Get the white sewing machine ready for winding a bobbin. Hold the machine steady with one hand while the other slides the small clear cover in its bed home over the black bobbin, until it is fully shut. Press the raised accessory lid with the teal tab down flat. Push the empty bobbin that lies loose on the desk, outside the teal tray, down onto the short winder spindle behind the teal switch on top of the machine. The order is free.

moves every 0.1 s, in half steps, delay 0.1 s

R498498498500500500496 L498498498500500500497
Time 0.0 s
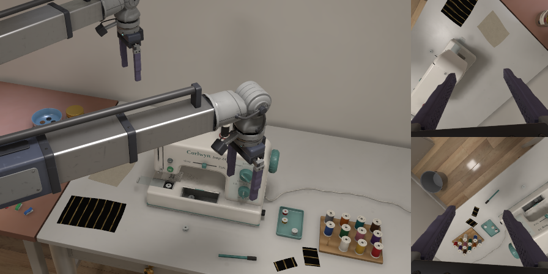C539 R531704457500600500447500585080e508641445 L453704576500600500447500585080e436641558

R495498507502498498500 L498498496500500498500
R490498521506494495486 L497498494502502496488
R479496544511488493500 L497496488505504491500
R467494568515482488476 L494496483507508487477
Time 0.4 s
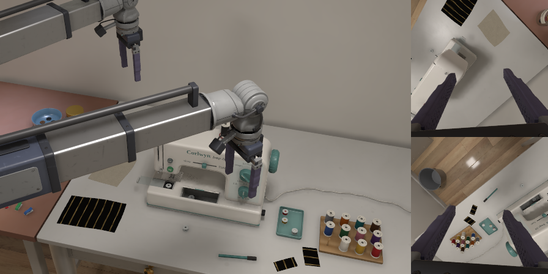C539 R529704460502600502445499583078e507641446 L453704576502600501448500585076e435641557

R458492583519476486500 L492494477508510481500
R455490591520474484481 L489492475508510479483
R455486591522474484500 L491490473510512477500
R455484593522474484488 L491486473510512477486
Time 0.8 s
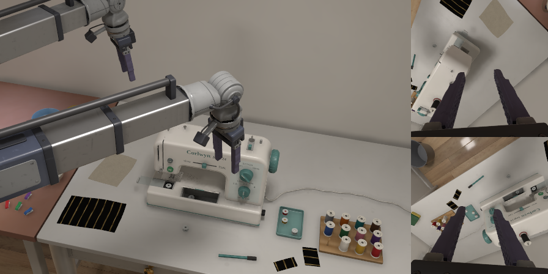C539 R521703477510598516431495573045e496641452 L452703571515599506453502588045e427641550

R457482591522474484500 L491484473510512477500
R457480593522474484488 L491482473510512477487
R457478591522476484500 L491480471510512477500
R459476587521476486500 L491480473510512479500
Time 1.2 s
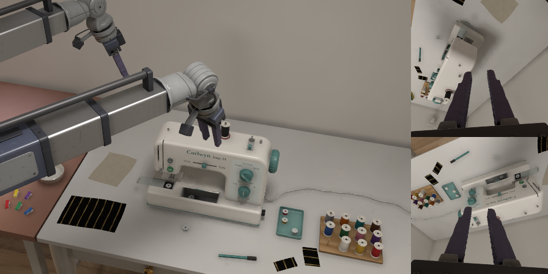C539 R512699498517592535418494557024e482641460 L450700565533594511463502593023e413641539

R459474585521476486490 L491478473510510479489
R459472589521474486500 L493476473510510479500
R457470591520474484492 L491474473510512477492
R457468589520476484500 L492474477508512479500
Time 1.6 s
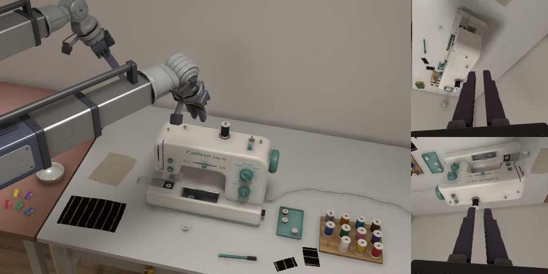C539 R505695513519586548410496543010e476641465 L449696561545588514469501595008e405641533

R462470578519478486495 L494476481506508483495
R472476557515484490500 L496482484505506487500
R485484534510490495500 L497488490503504494500
R494490515506496497500
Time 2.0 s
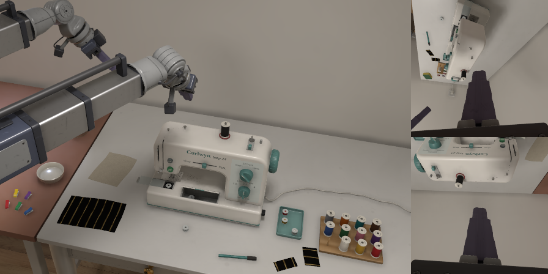C539 R498690528519578560405500530000e469641472 L448693557555582514475500597000e398641528

hold
hold
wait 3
R500498496
hold
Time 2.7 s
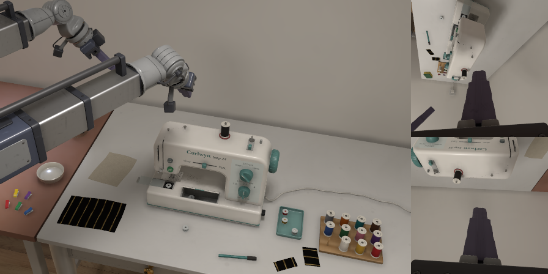C539 R497689529519577561404500529000e469641472 L447692557556582515475500597000e397641528

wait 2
L500498498
R500504498 L500502498
R500512498e502514500 L500510498e500514500
R500520498e502522500 L500518498e500522500
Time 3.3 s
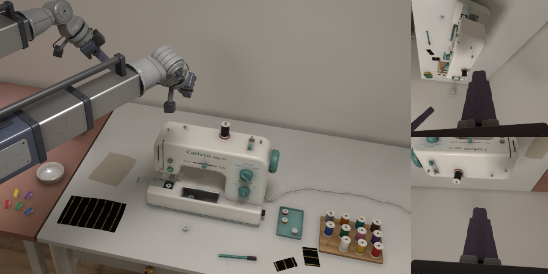C539 R497690529519577561404500529000e469641472 L447693557556582515475500597000e397641528

R500526498e502528500 L500526498e500528500
R500534500e500536500 L500534498e500536500
R500540500e502542500 L500540498e500542500
R500548500e502544502 L500546500e502544502
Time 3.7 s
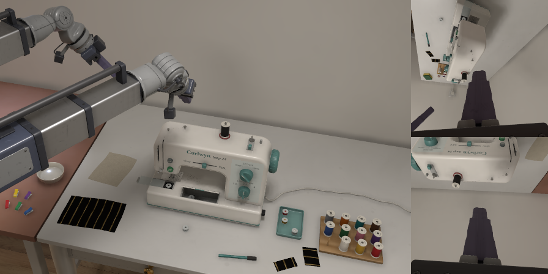C539 R497695528518577561404500529000e469647472 L447698557556582515475500597000e397647528

R500554498e502546504 L500552500e504546504
R500558498e503548506 L500558498e506548503
R500558498e502548504 L500558498e506548501
R500556498e502548504 L500556498e504548502
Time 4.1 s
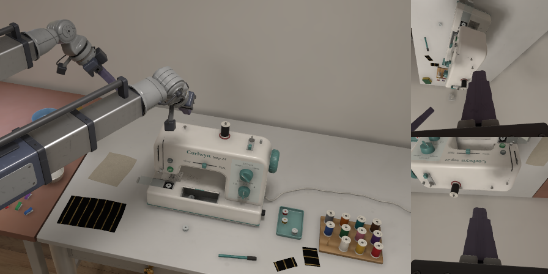C539 R497705529518578560404500529000e469656472 L448708557555582514475500597000e398656528

R500552498e500548500 L500552500e500548500
R500552498e500548500 L500552498e500548500
R500552498e502548500 L500552498e500548500
R500552498e502548502 L500552498e500548500
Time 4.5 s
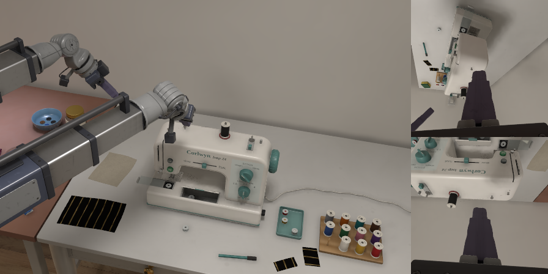C539 R497715529518578560404500529000e469666473 L448718557554583514475500597000e398666528

R500552500e502548502 L500552500e500548502
R500554500e502548502 L500552500e500548502
R500554500e502548502 L500554500e500548502
R500554498e502548502 L500554498e500548500
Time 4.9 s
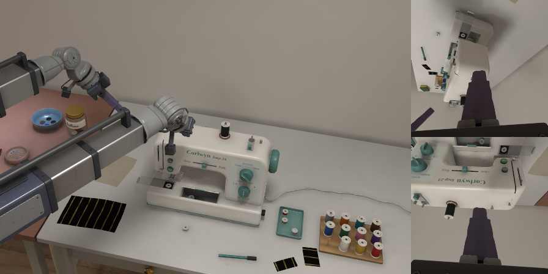C539 R497725529518578560404500529000e469676473 L448728557555583514475500597000e398676528

R500554498e500548500 L500554498e500548500
R500554498e502548502 L500554498e500548500
R500552498e500548500 L500552498e500548500
R500552498e500548500 L500552498e500548500
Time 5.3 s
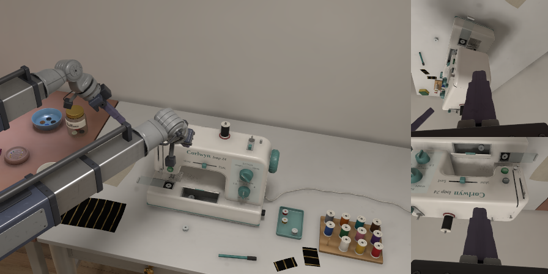C539 R497735529518578560404500529000e469686473 L448738557554583514475500597000e398686528

R500552498e500548500 L500552498e500548500
R500552500e502548502 L500552500e500548502
R500554500e502548502 L500554500e500548502
R500552498e502548502 L498552500e500548502
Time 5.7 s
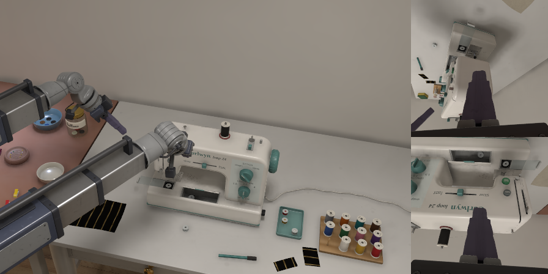C539 R497745528518578560404500529000e469696473 L448748557555583514475500597000e398696528

R500552498e500548500 L498552498e500548500
R500554498e502548502 L500554498e500548500
R500552500e502548502 L500552498e500548500
R500554500e500548502 L500554500e500548500
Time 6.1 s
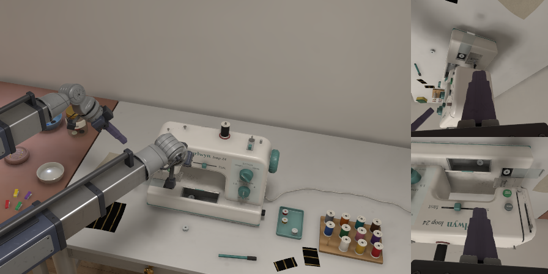C539 R497755528518578560404500529000e469706473 L447758557554583514475500597000e398706528

R500552498e500548500 L500552500e500548500
R500554498e500548502 L500554498e502548502
R500554498e500548502 L500554498e500548500
R500552500e500548502 L500552498e500548500
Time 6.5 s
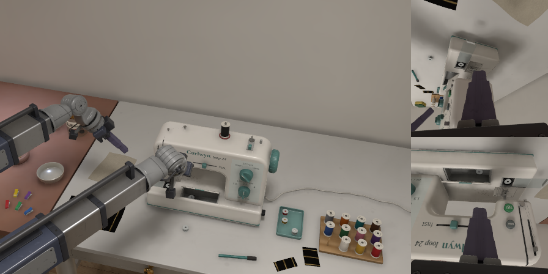C539 R497765528518578560404500529000e469716473 L448768557554583514475500597000e398716528

R500554498e500548502 L500554500e500548500
R500552498e500548500 L500552500e500548500
R500548498e500548498 L500548500e498548500
R500540500e499548494 L500540498e494548497
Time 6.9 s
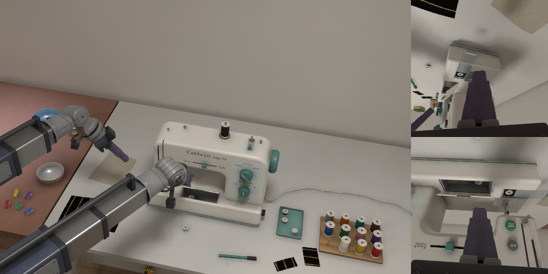C539 R497775528518578560404500529000e469726473 L448778557554583514475500597000e398726528

R500532500e500538496 L500532498e494538497
R498522498e500526498 L500522498e496526498
R500512498e500516498 L500512498e498516500
R500506498e500508500 Le498508500
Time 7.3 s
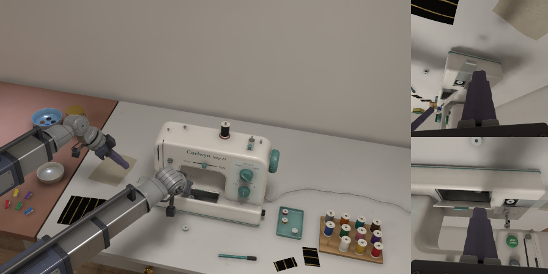C539 R497782529519577561404500529000e469734472 L448785557556582515475500597000e397734528

Re502502500
L500498500
hold
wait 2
R503498510
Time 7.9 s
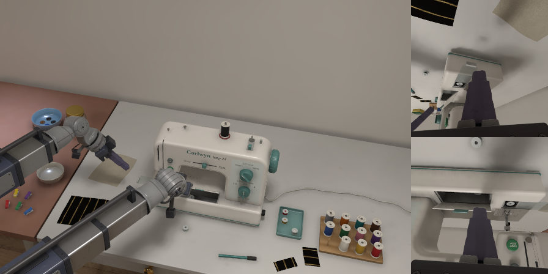C539 R497783528519577561404500529000e469735472 L448786557556582515475500597000e397735528

R504498524
R510498539
R511498547
R511498545
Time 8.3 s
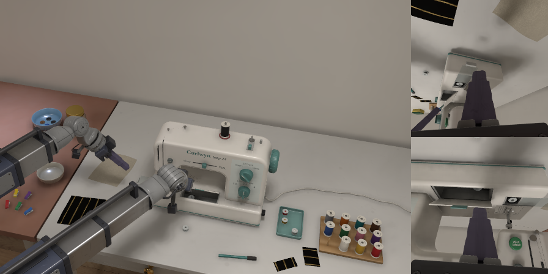C539 R499783534519577561404500529000e470735476 L448786557556582515475500597000e397735528

R508498533500498500500
R506498515
R502498504
hold
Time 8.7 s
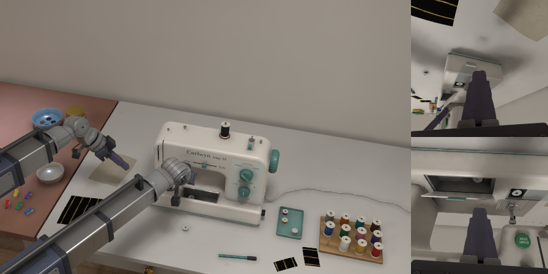C539 R500784540518577561404500528000e473735483 L448786557556582515475500597000e397735528

hold
R500502500 L500502498
R500516500e498518500 L500516498e498518500
R500532498e498534500 L500532498e500534500
R500546498e500544500 L500546500e502544502
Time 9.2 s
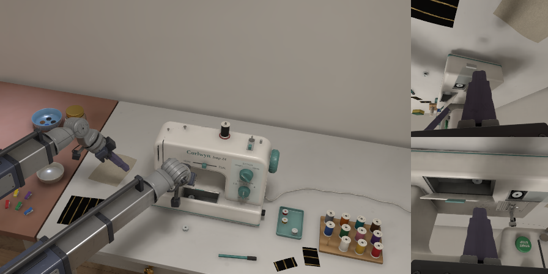C539 R500786540518577561404500528000e473736483 L448788557556582514475500597000e397736528

R500546498e500548500 L500546500e500548500
R500536500e500540500 L500536500e498540500
Re498520500 Le498520500
hold
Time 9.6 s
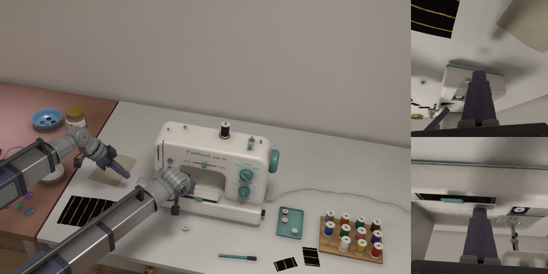C539 R500794540518577561404500528000e472745483 L448797557556582514475500597000e397745528

R500496498 L500496498
hold
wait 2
R500500498 L500500498
R500504498 L500502498
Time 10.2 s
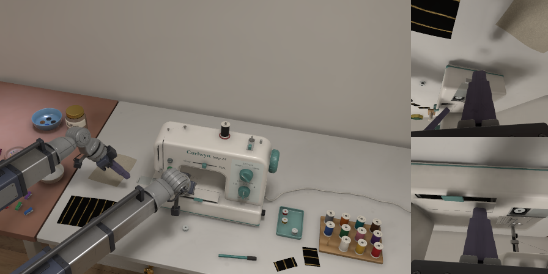C539 R500794540518577561404500528000e473746483 L448797557556582514475500597000e397746528

R500506500 L500504500
R500506500 L500506500
R500506500 L500506500
R500506498 L500506498
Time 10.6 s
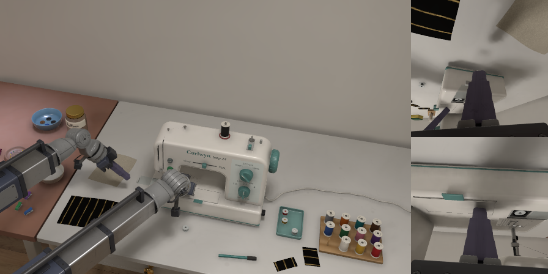C539 R500795540518577561404500528000e473747483 L448798557556582515475500597000e397747528

R500498498 L500498498
hold
hold
R500498500
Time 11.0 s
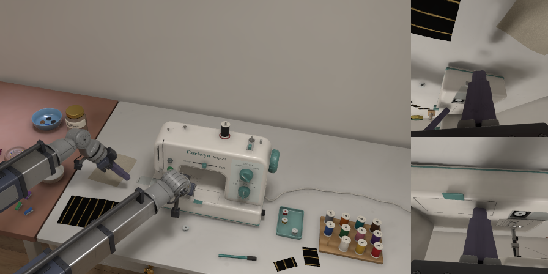C539 R500796540518577561404500528000e473747482 L448799557556582514475500597000e397747528

hold
L500498500
R496494496504500500500 L502498500
R487486491508500497500 L504498500
R469486491508502497500 L508498497
R445490496 L512496497
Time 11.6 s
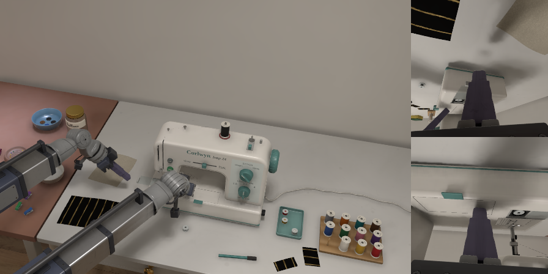C539 R499795539519575563404500528000e471747481 L448799557556582514475500597000e398747528

R444498502500500500500 L516498496
R462506502494498503500 L516498496
R484512502492500503500 L514498497
R494512501492500503500 L510498499
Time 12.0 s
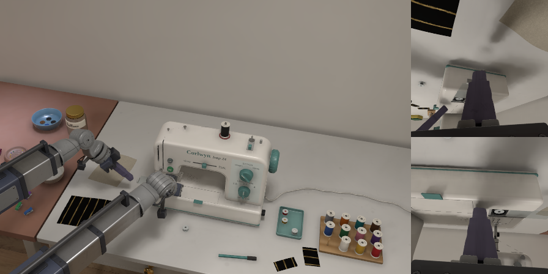C539 R490794539519575563404500529000e463747480 L451799556556582515475500597000e400747528

R498508500494500503500 L506496499
hold
hold
L504500500
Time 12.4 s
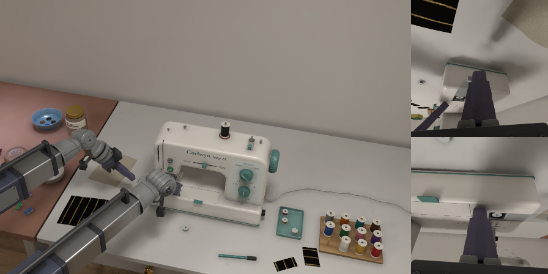C539 R489796539518578561404500529000e463747482 L452798556556582515475500597000e401747528

L512500497
L523500494
L533500492
L539498492
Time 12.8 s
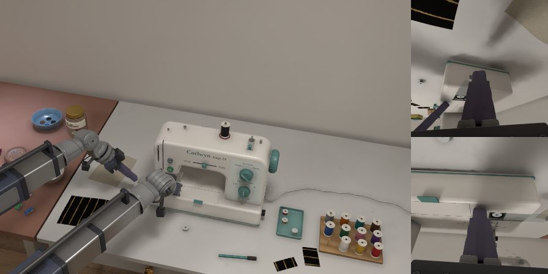C539 R489796539518577561404500529000e463747482 L455798555556582515475500597000e403747528

L539498492
L535498492
L524498496
L514498497
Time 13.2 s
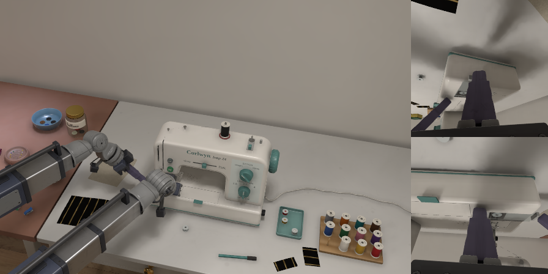C539 R489796539518577561404500529000e463747482 L462798554556582515475500597000e409747527

L508498499
L508498499
L506498499
L508498499
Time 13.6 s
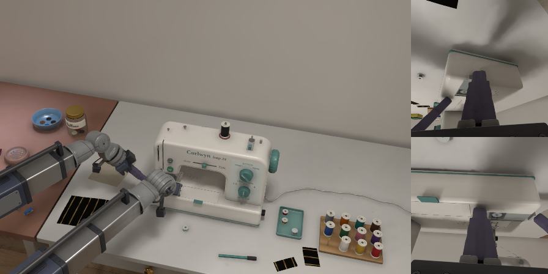C539 R489796539518577561404500529000e463747482 L463798554556582515475500597000e411747527

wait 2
R497496494502500500500 L492498503500500498500
R497488486508500497510 L476496504500500496512
R498480476512508495507 L460488506501500494500
R501476468514518495509 L452482503503500490528
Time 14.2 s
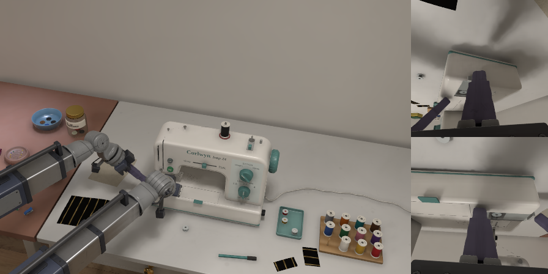C539 R489795538519576562404500529000e462747480 L462798554557581514475500597000e409747527

R503482468510528497500 L460480500505500487500
R507488471506534497504 L470478497505500487535
R509494473502536500500 L476480497503500488500
R511496471500536500512 L476478497503500488533
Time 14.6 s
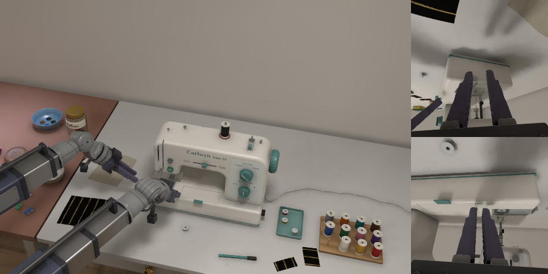C539 R490792532532571563411500545013e455747473 L454795555563576516475500597027e398747525

R516498464500530500500 L477478496503500488500
R524496457500524500518 L477476496505500487530
R531498451500514500500 L477476494503500488500
R533498448500506500513 L477478494503500488518
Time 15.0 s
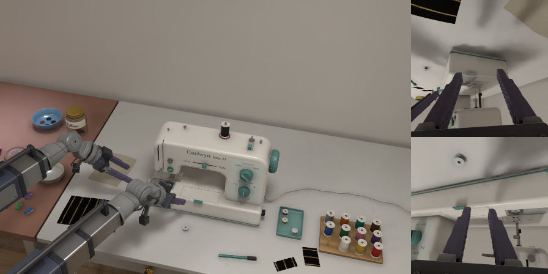C539 R493792526544571555422500563034e451747471 L449791554569570518475500597063e391747523

R528500457 L483482496503500490500
R519500472 L490486497
R510500485
hold
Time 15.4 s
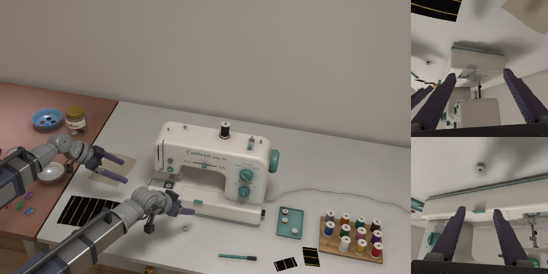C539 R498792517545571554424500565047e454747464 L445788553574565519475500597080e385747521

R500498498 L500498500500500500500
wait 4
R500498502 L500498498
hold
hold
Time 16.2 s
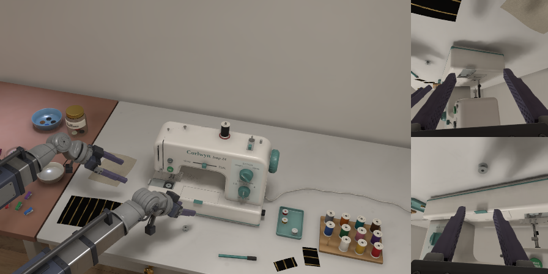C539 R499792517546571554424500565047e454747464 L445788553574564519475500597080e385747521

hold
R500500500
R500508500e500510500 L500506498e500510498
R500524498e500526500 L500522498e500526498
R500542498e500540502 L502540498e502540500
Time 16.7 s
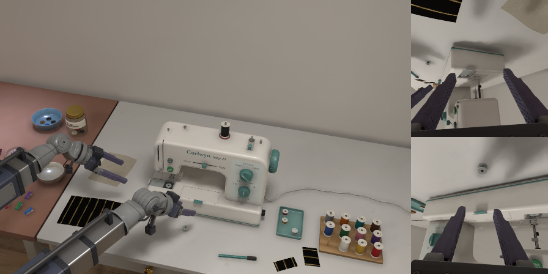C539 R499793517546571554424500565047e454748464 L445789553574564519475500597080e385748520

R500554500e502548504 L502554500e504548502
R500560500e505548508 L500560500e506548503
R500558500e502548504 L500556500e504548502
R500554498e500548502 L500552500e500548500
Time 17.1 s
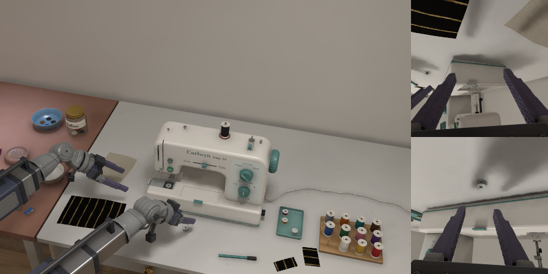C539 R499803517545572553424500565047e455757465 L445799553573566519475500597080e385757521

R500546498e498548498 L500544500e498548498
R500530498e495538494 L498530500e494538497
L498512498
R500500500
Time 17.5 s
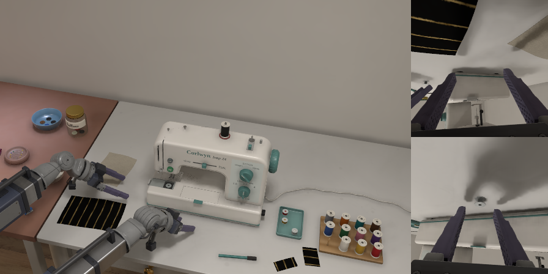C539 R499811517546571554424500565047e454766464 L445807553574564519475500597080e385766521

hold
hold
hold
R500508500496500502500
R500516500491500507500
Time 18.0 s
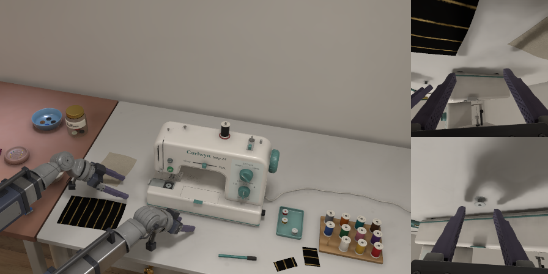C539 R499811517545571554424500565047e454766464 L445807553574564519475500597080e385766520

R500518500491500509500
R500514500493500507500
R500508498
hold
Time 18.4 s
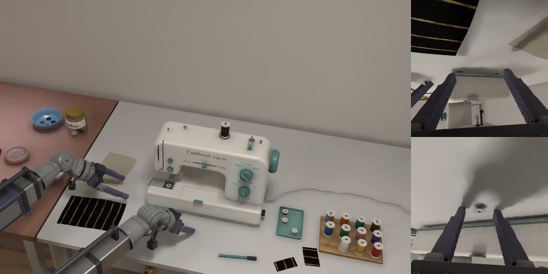C539 R499814517542576549424500565047e456766467 L445807553574564519475500597080e385766520

hold
R500500500500500500466
hold
hold
R500498498
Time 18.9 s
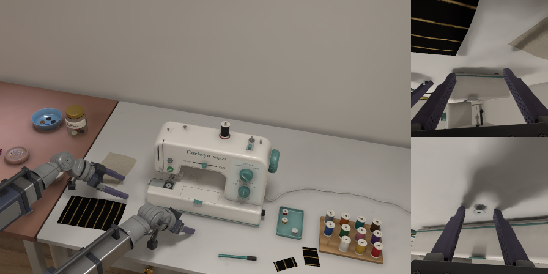C539 R499815517541577549424500565043e457766467 L445807553574564519475500597080e385766520

hold
hold
hold
hold
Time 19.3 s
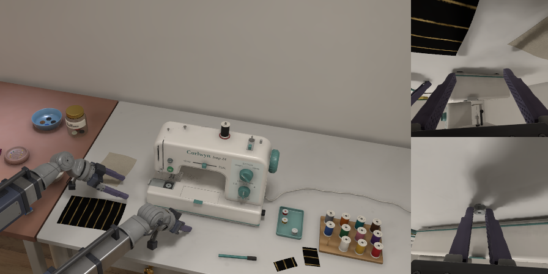C539 R499814517542577549424500565019e457766467 L445807553574564519475500597080e385766520

hold
R500498500500500500492
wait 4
L500496500
R500492498e500494500 L500490500e500494500
R500482498e500484500 L500482500e500484500
R500472498e500474500 L500472498e500474500
R500464500e500468500 L502464498e500468498
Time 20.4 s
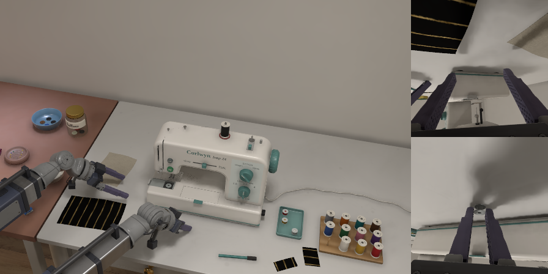C539 R499813517542577549424500565019e457765467 L445805553574564519475500597080e385765520

R500458500e500460500 L502456498e500460500
R500450500e498456498 L500450500e498456500
R500442500e496452496 L500442500e496452498
R500436500e493452493 L500436500e494452497
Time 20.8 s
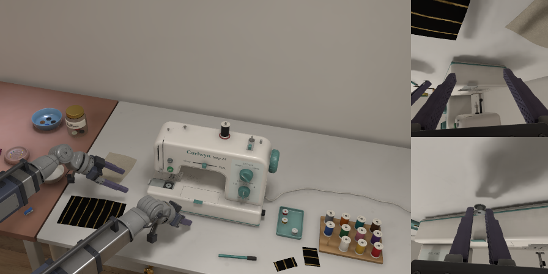C539 R499805517542577549424500565019e457757467 L445798553574564519475500597080e385757520

R500438498e495452494 L500438498e496452496
R500442498e498452498 L500442498e498452498
R500442500e500452498 L500444500e498452498
R500444500e500452500 L500444500e500452500
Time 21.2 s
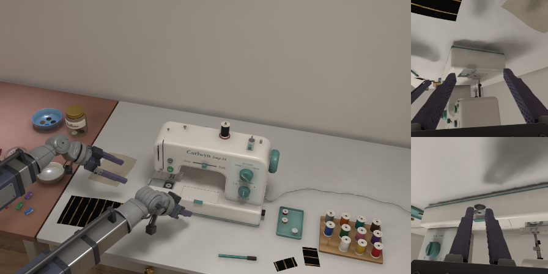C539 R499794517542575550424500565019e456747467 L445787553575563519475500597080e384747520

R500444500e500452500 L500444500e500452500
R500444498e500452500 L500444498e500452498
R500444498e500452498 L500444498e500452498
R500444498e500452498 L500444500e500452498
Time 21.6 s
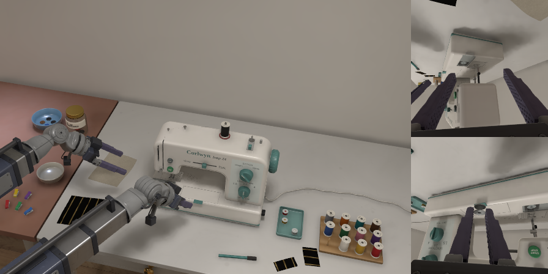C539 R499785517542575550424500565019e456737467 L445777553575563519475500597080e384737520

R500444500e500452500 L500444500e500452500
R500444500e500452500 L500444500e500452500
R500442500e500452498 L500444498e500452498
R500442500e500452498 L500444498e500452498
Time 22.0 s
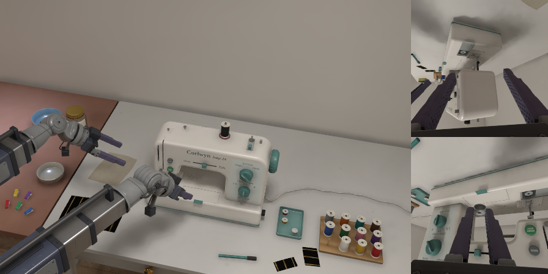C539 R499775517542576550424500565019e456727467 L445767553575563519475500597080e384727520

R500444500e500452498 L500444498e500452498
R500444498e500452500 L500444500e500452500
R500442498e498452498 L500442500e498452500
R500442498e500452498 L500444500e500452500
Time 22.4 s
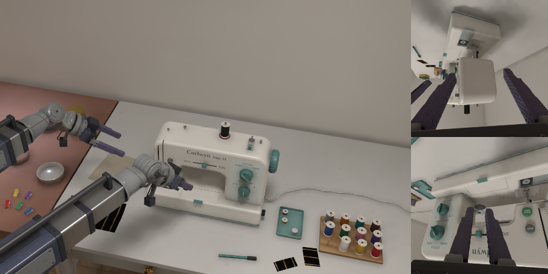C539 R499765517542575550424500565019e456717467 L445757553575563519475500597080e384717520

R500442500e500452498 L502444498e500452498
R502442500e500452500 L502442498e500452498
R500444500e500452500 L500444498e500452498
R500444498e500452500 L500444500e498452500
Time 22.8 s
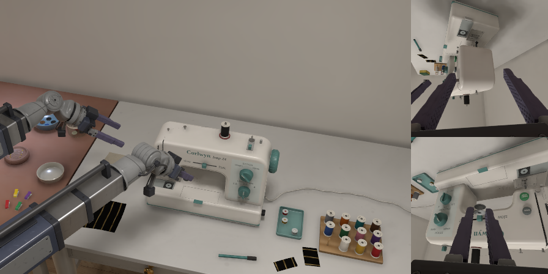C539 R499754517543575550424500565019e456707467 L445747553575563519475500597080e384707520

R500444498e500452498 L500444500e498452500
R500444498e500452500 L500444500e500452500
R500446500e500452500 L500446498e500452498
R500452500e502452504 L500452498e502452500
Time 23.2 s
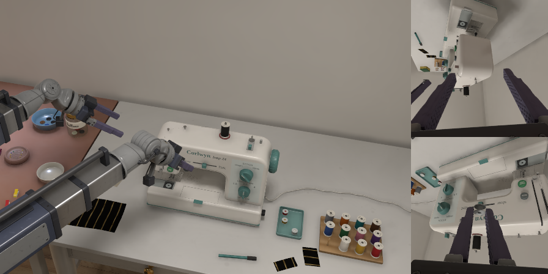C539 R499745517542575550424500565019e456697467 L445737553575563519475500597080e384697520

R500460500e505456506 L500460498e504456502
R500470498e502470502 L500470500e502470502
R500482498e500484500 L500482500e500484500
hold
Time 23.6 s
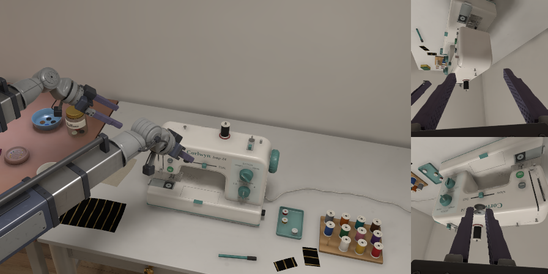C539 R499737517541577549424500565019e457688467 L445729553574564519475500597080e385688520

hold
hold
R513498507
R528498517
R553498531
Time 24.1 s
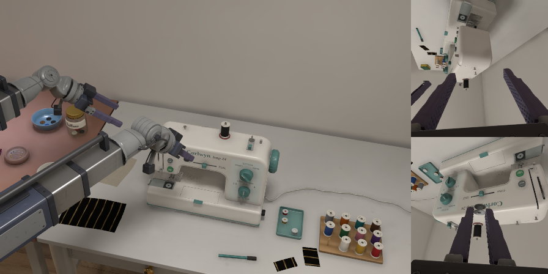C539 R499736518542577549424500565019e457688468 L445728553574564519475500597080e385688521

R573498543
R586498549
R590498553
R588498553
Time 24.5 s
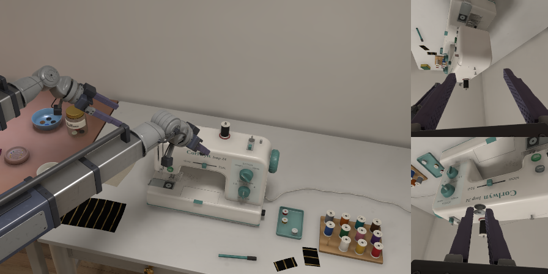C539 R512736526541577549424500565019e470688476 L445728553574564519475500597080e385688521

R588496553
R588496551
R588496551500498500500
R586496551
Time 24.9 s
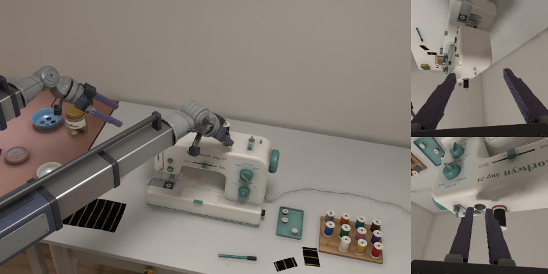C539 R530736537541577549424500565019e487688488 L445728553574564519475500597080e385688521

R582496550
R564496538
R543496524 L500496498
R519496510
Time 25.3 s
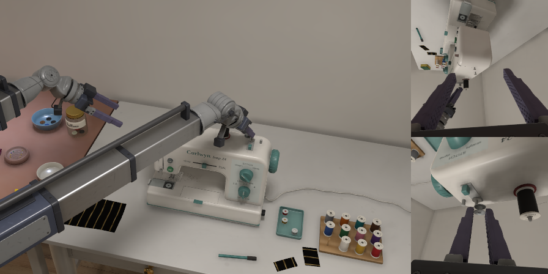C539 R546736547541577549423500564019e503688498 L445728553574564519475500597080e385688521

hold
hold
hold
L500498498
hold
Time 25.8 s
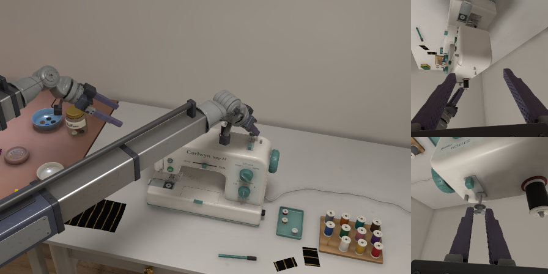C539 R549736548541577549423500564019e505688499 L445728553574564519475500597080e385688520

hold
R498496498
hold
hold
R500496498500500500500
hold
hold
R502498498
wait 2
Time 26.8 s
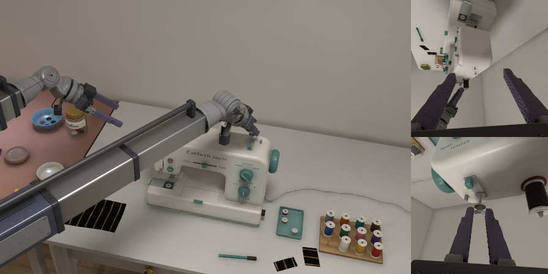C539 R549736548541577549423500564019e505688499 L445728553574564519475500597080e385688520

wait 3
R500498500 L500500498
R500500500
R500504500 L500504498
R500506498 L500506498
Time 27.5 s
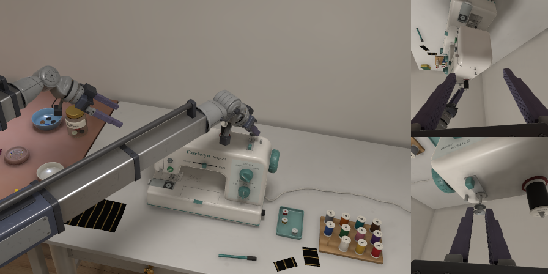C539 R549736548541577549423500564019e506688499 L445729553574564519475500597080e385688520

R500506498 L498506500
R500506498 L500506500
R500506498 L500506498
R500508498 L500508498
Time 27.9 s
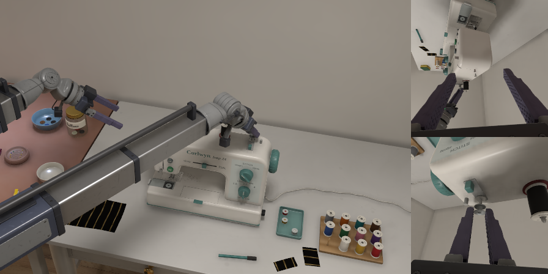C539 R549738548541577549423500564019e506690499 L445730553574564519475500597080e385690521

R500508498 L500508498
R500508498 L500508498
R498508498 L500508498
R498508498 L498508498
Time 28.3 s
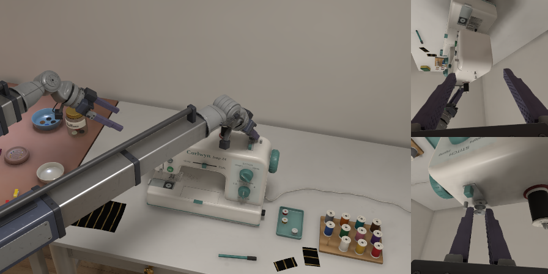C539 R549740548541577549423500564019e506692499 L445732553574564519475500597080e385692520

R500506500 L498506498
R500504500 L500504498
R500502498 L500502498
R500502498 L500502500
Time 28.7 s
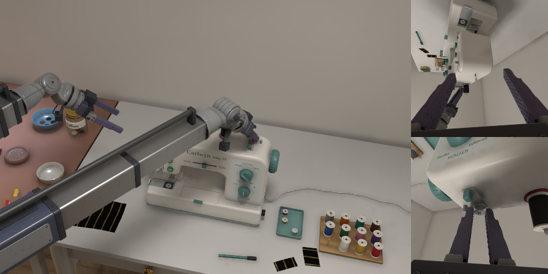C539 R549742548541577549423500564019e506693499 L445734553574564519475500597080e385693520

L500502500
R500498498 L500498498
hold
hold
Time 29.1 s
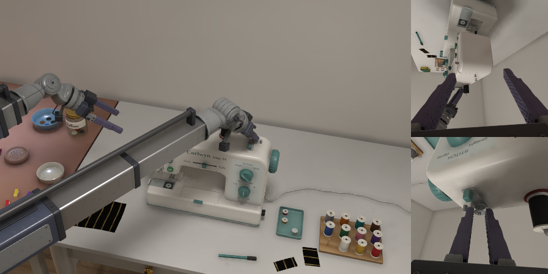C539 R549742548541576550423500564019e505694499 L445734553574564519475500597080e385694520

hold
hold
R500498500500500500510
R500498500500500500509
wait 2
R500498498
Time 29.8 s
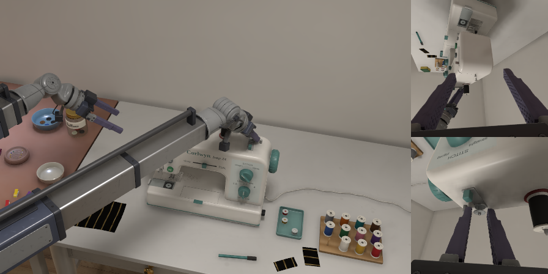C539 R549742548541577549423500564028e505694499 L445734553574564519475500597080e385694520

hold
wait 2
R498490496504500496500
R493482493509500493500
R482474478513500491500
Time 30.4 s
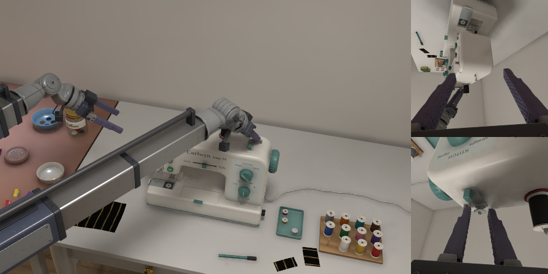C539 R549741548542575551423500564028e505694499 L445734553574564519475500597080e385694520

R468468459515500488500
R451470439513500489500
R440478426509500491509
R433488419
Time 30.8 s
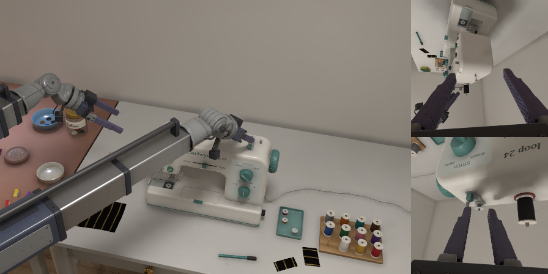C539 R541736539547567557423500564028e496694488 L445734553574564519475500597080e385694520

R431496417502500500517
R433500419
R436502422498500502512
R449502439
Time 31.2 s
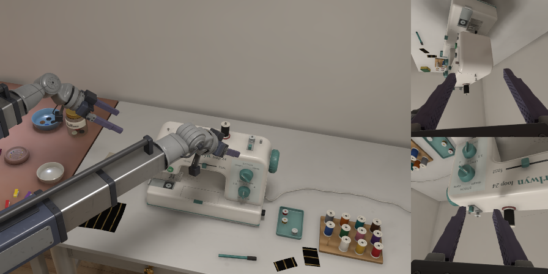C539 R528735522548566558423500564048e481694471 L445734553574564519475500597080e385694520

R466502459
R484500480
hold
hold
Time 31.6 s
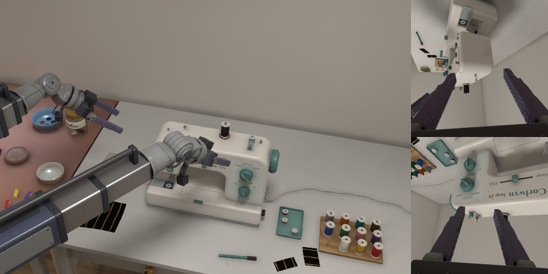C539 R522736515547567557423500564048e474694463 L445734553574564519475500597080e385694520

hold
hold
hold
hold
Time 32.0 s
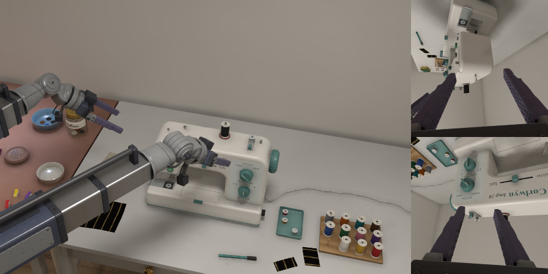C539 R522736515547567557423500564048e474694462 L445734553574564519475500597080e385694520

hold
hold
hold
hold
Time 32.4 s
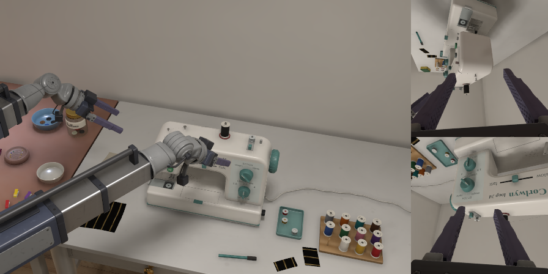C539 R522736515547567557423500564048e474694462 L445734553574564519475500597080e385694520

done
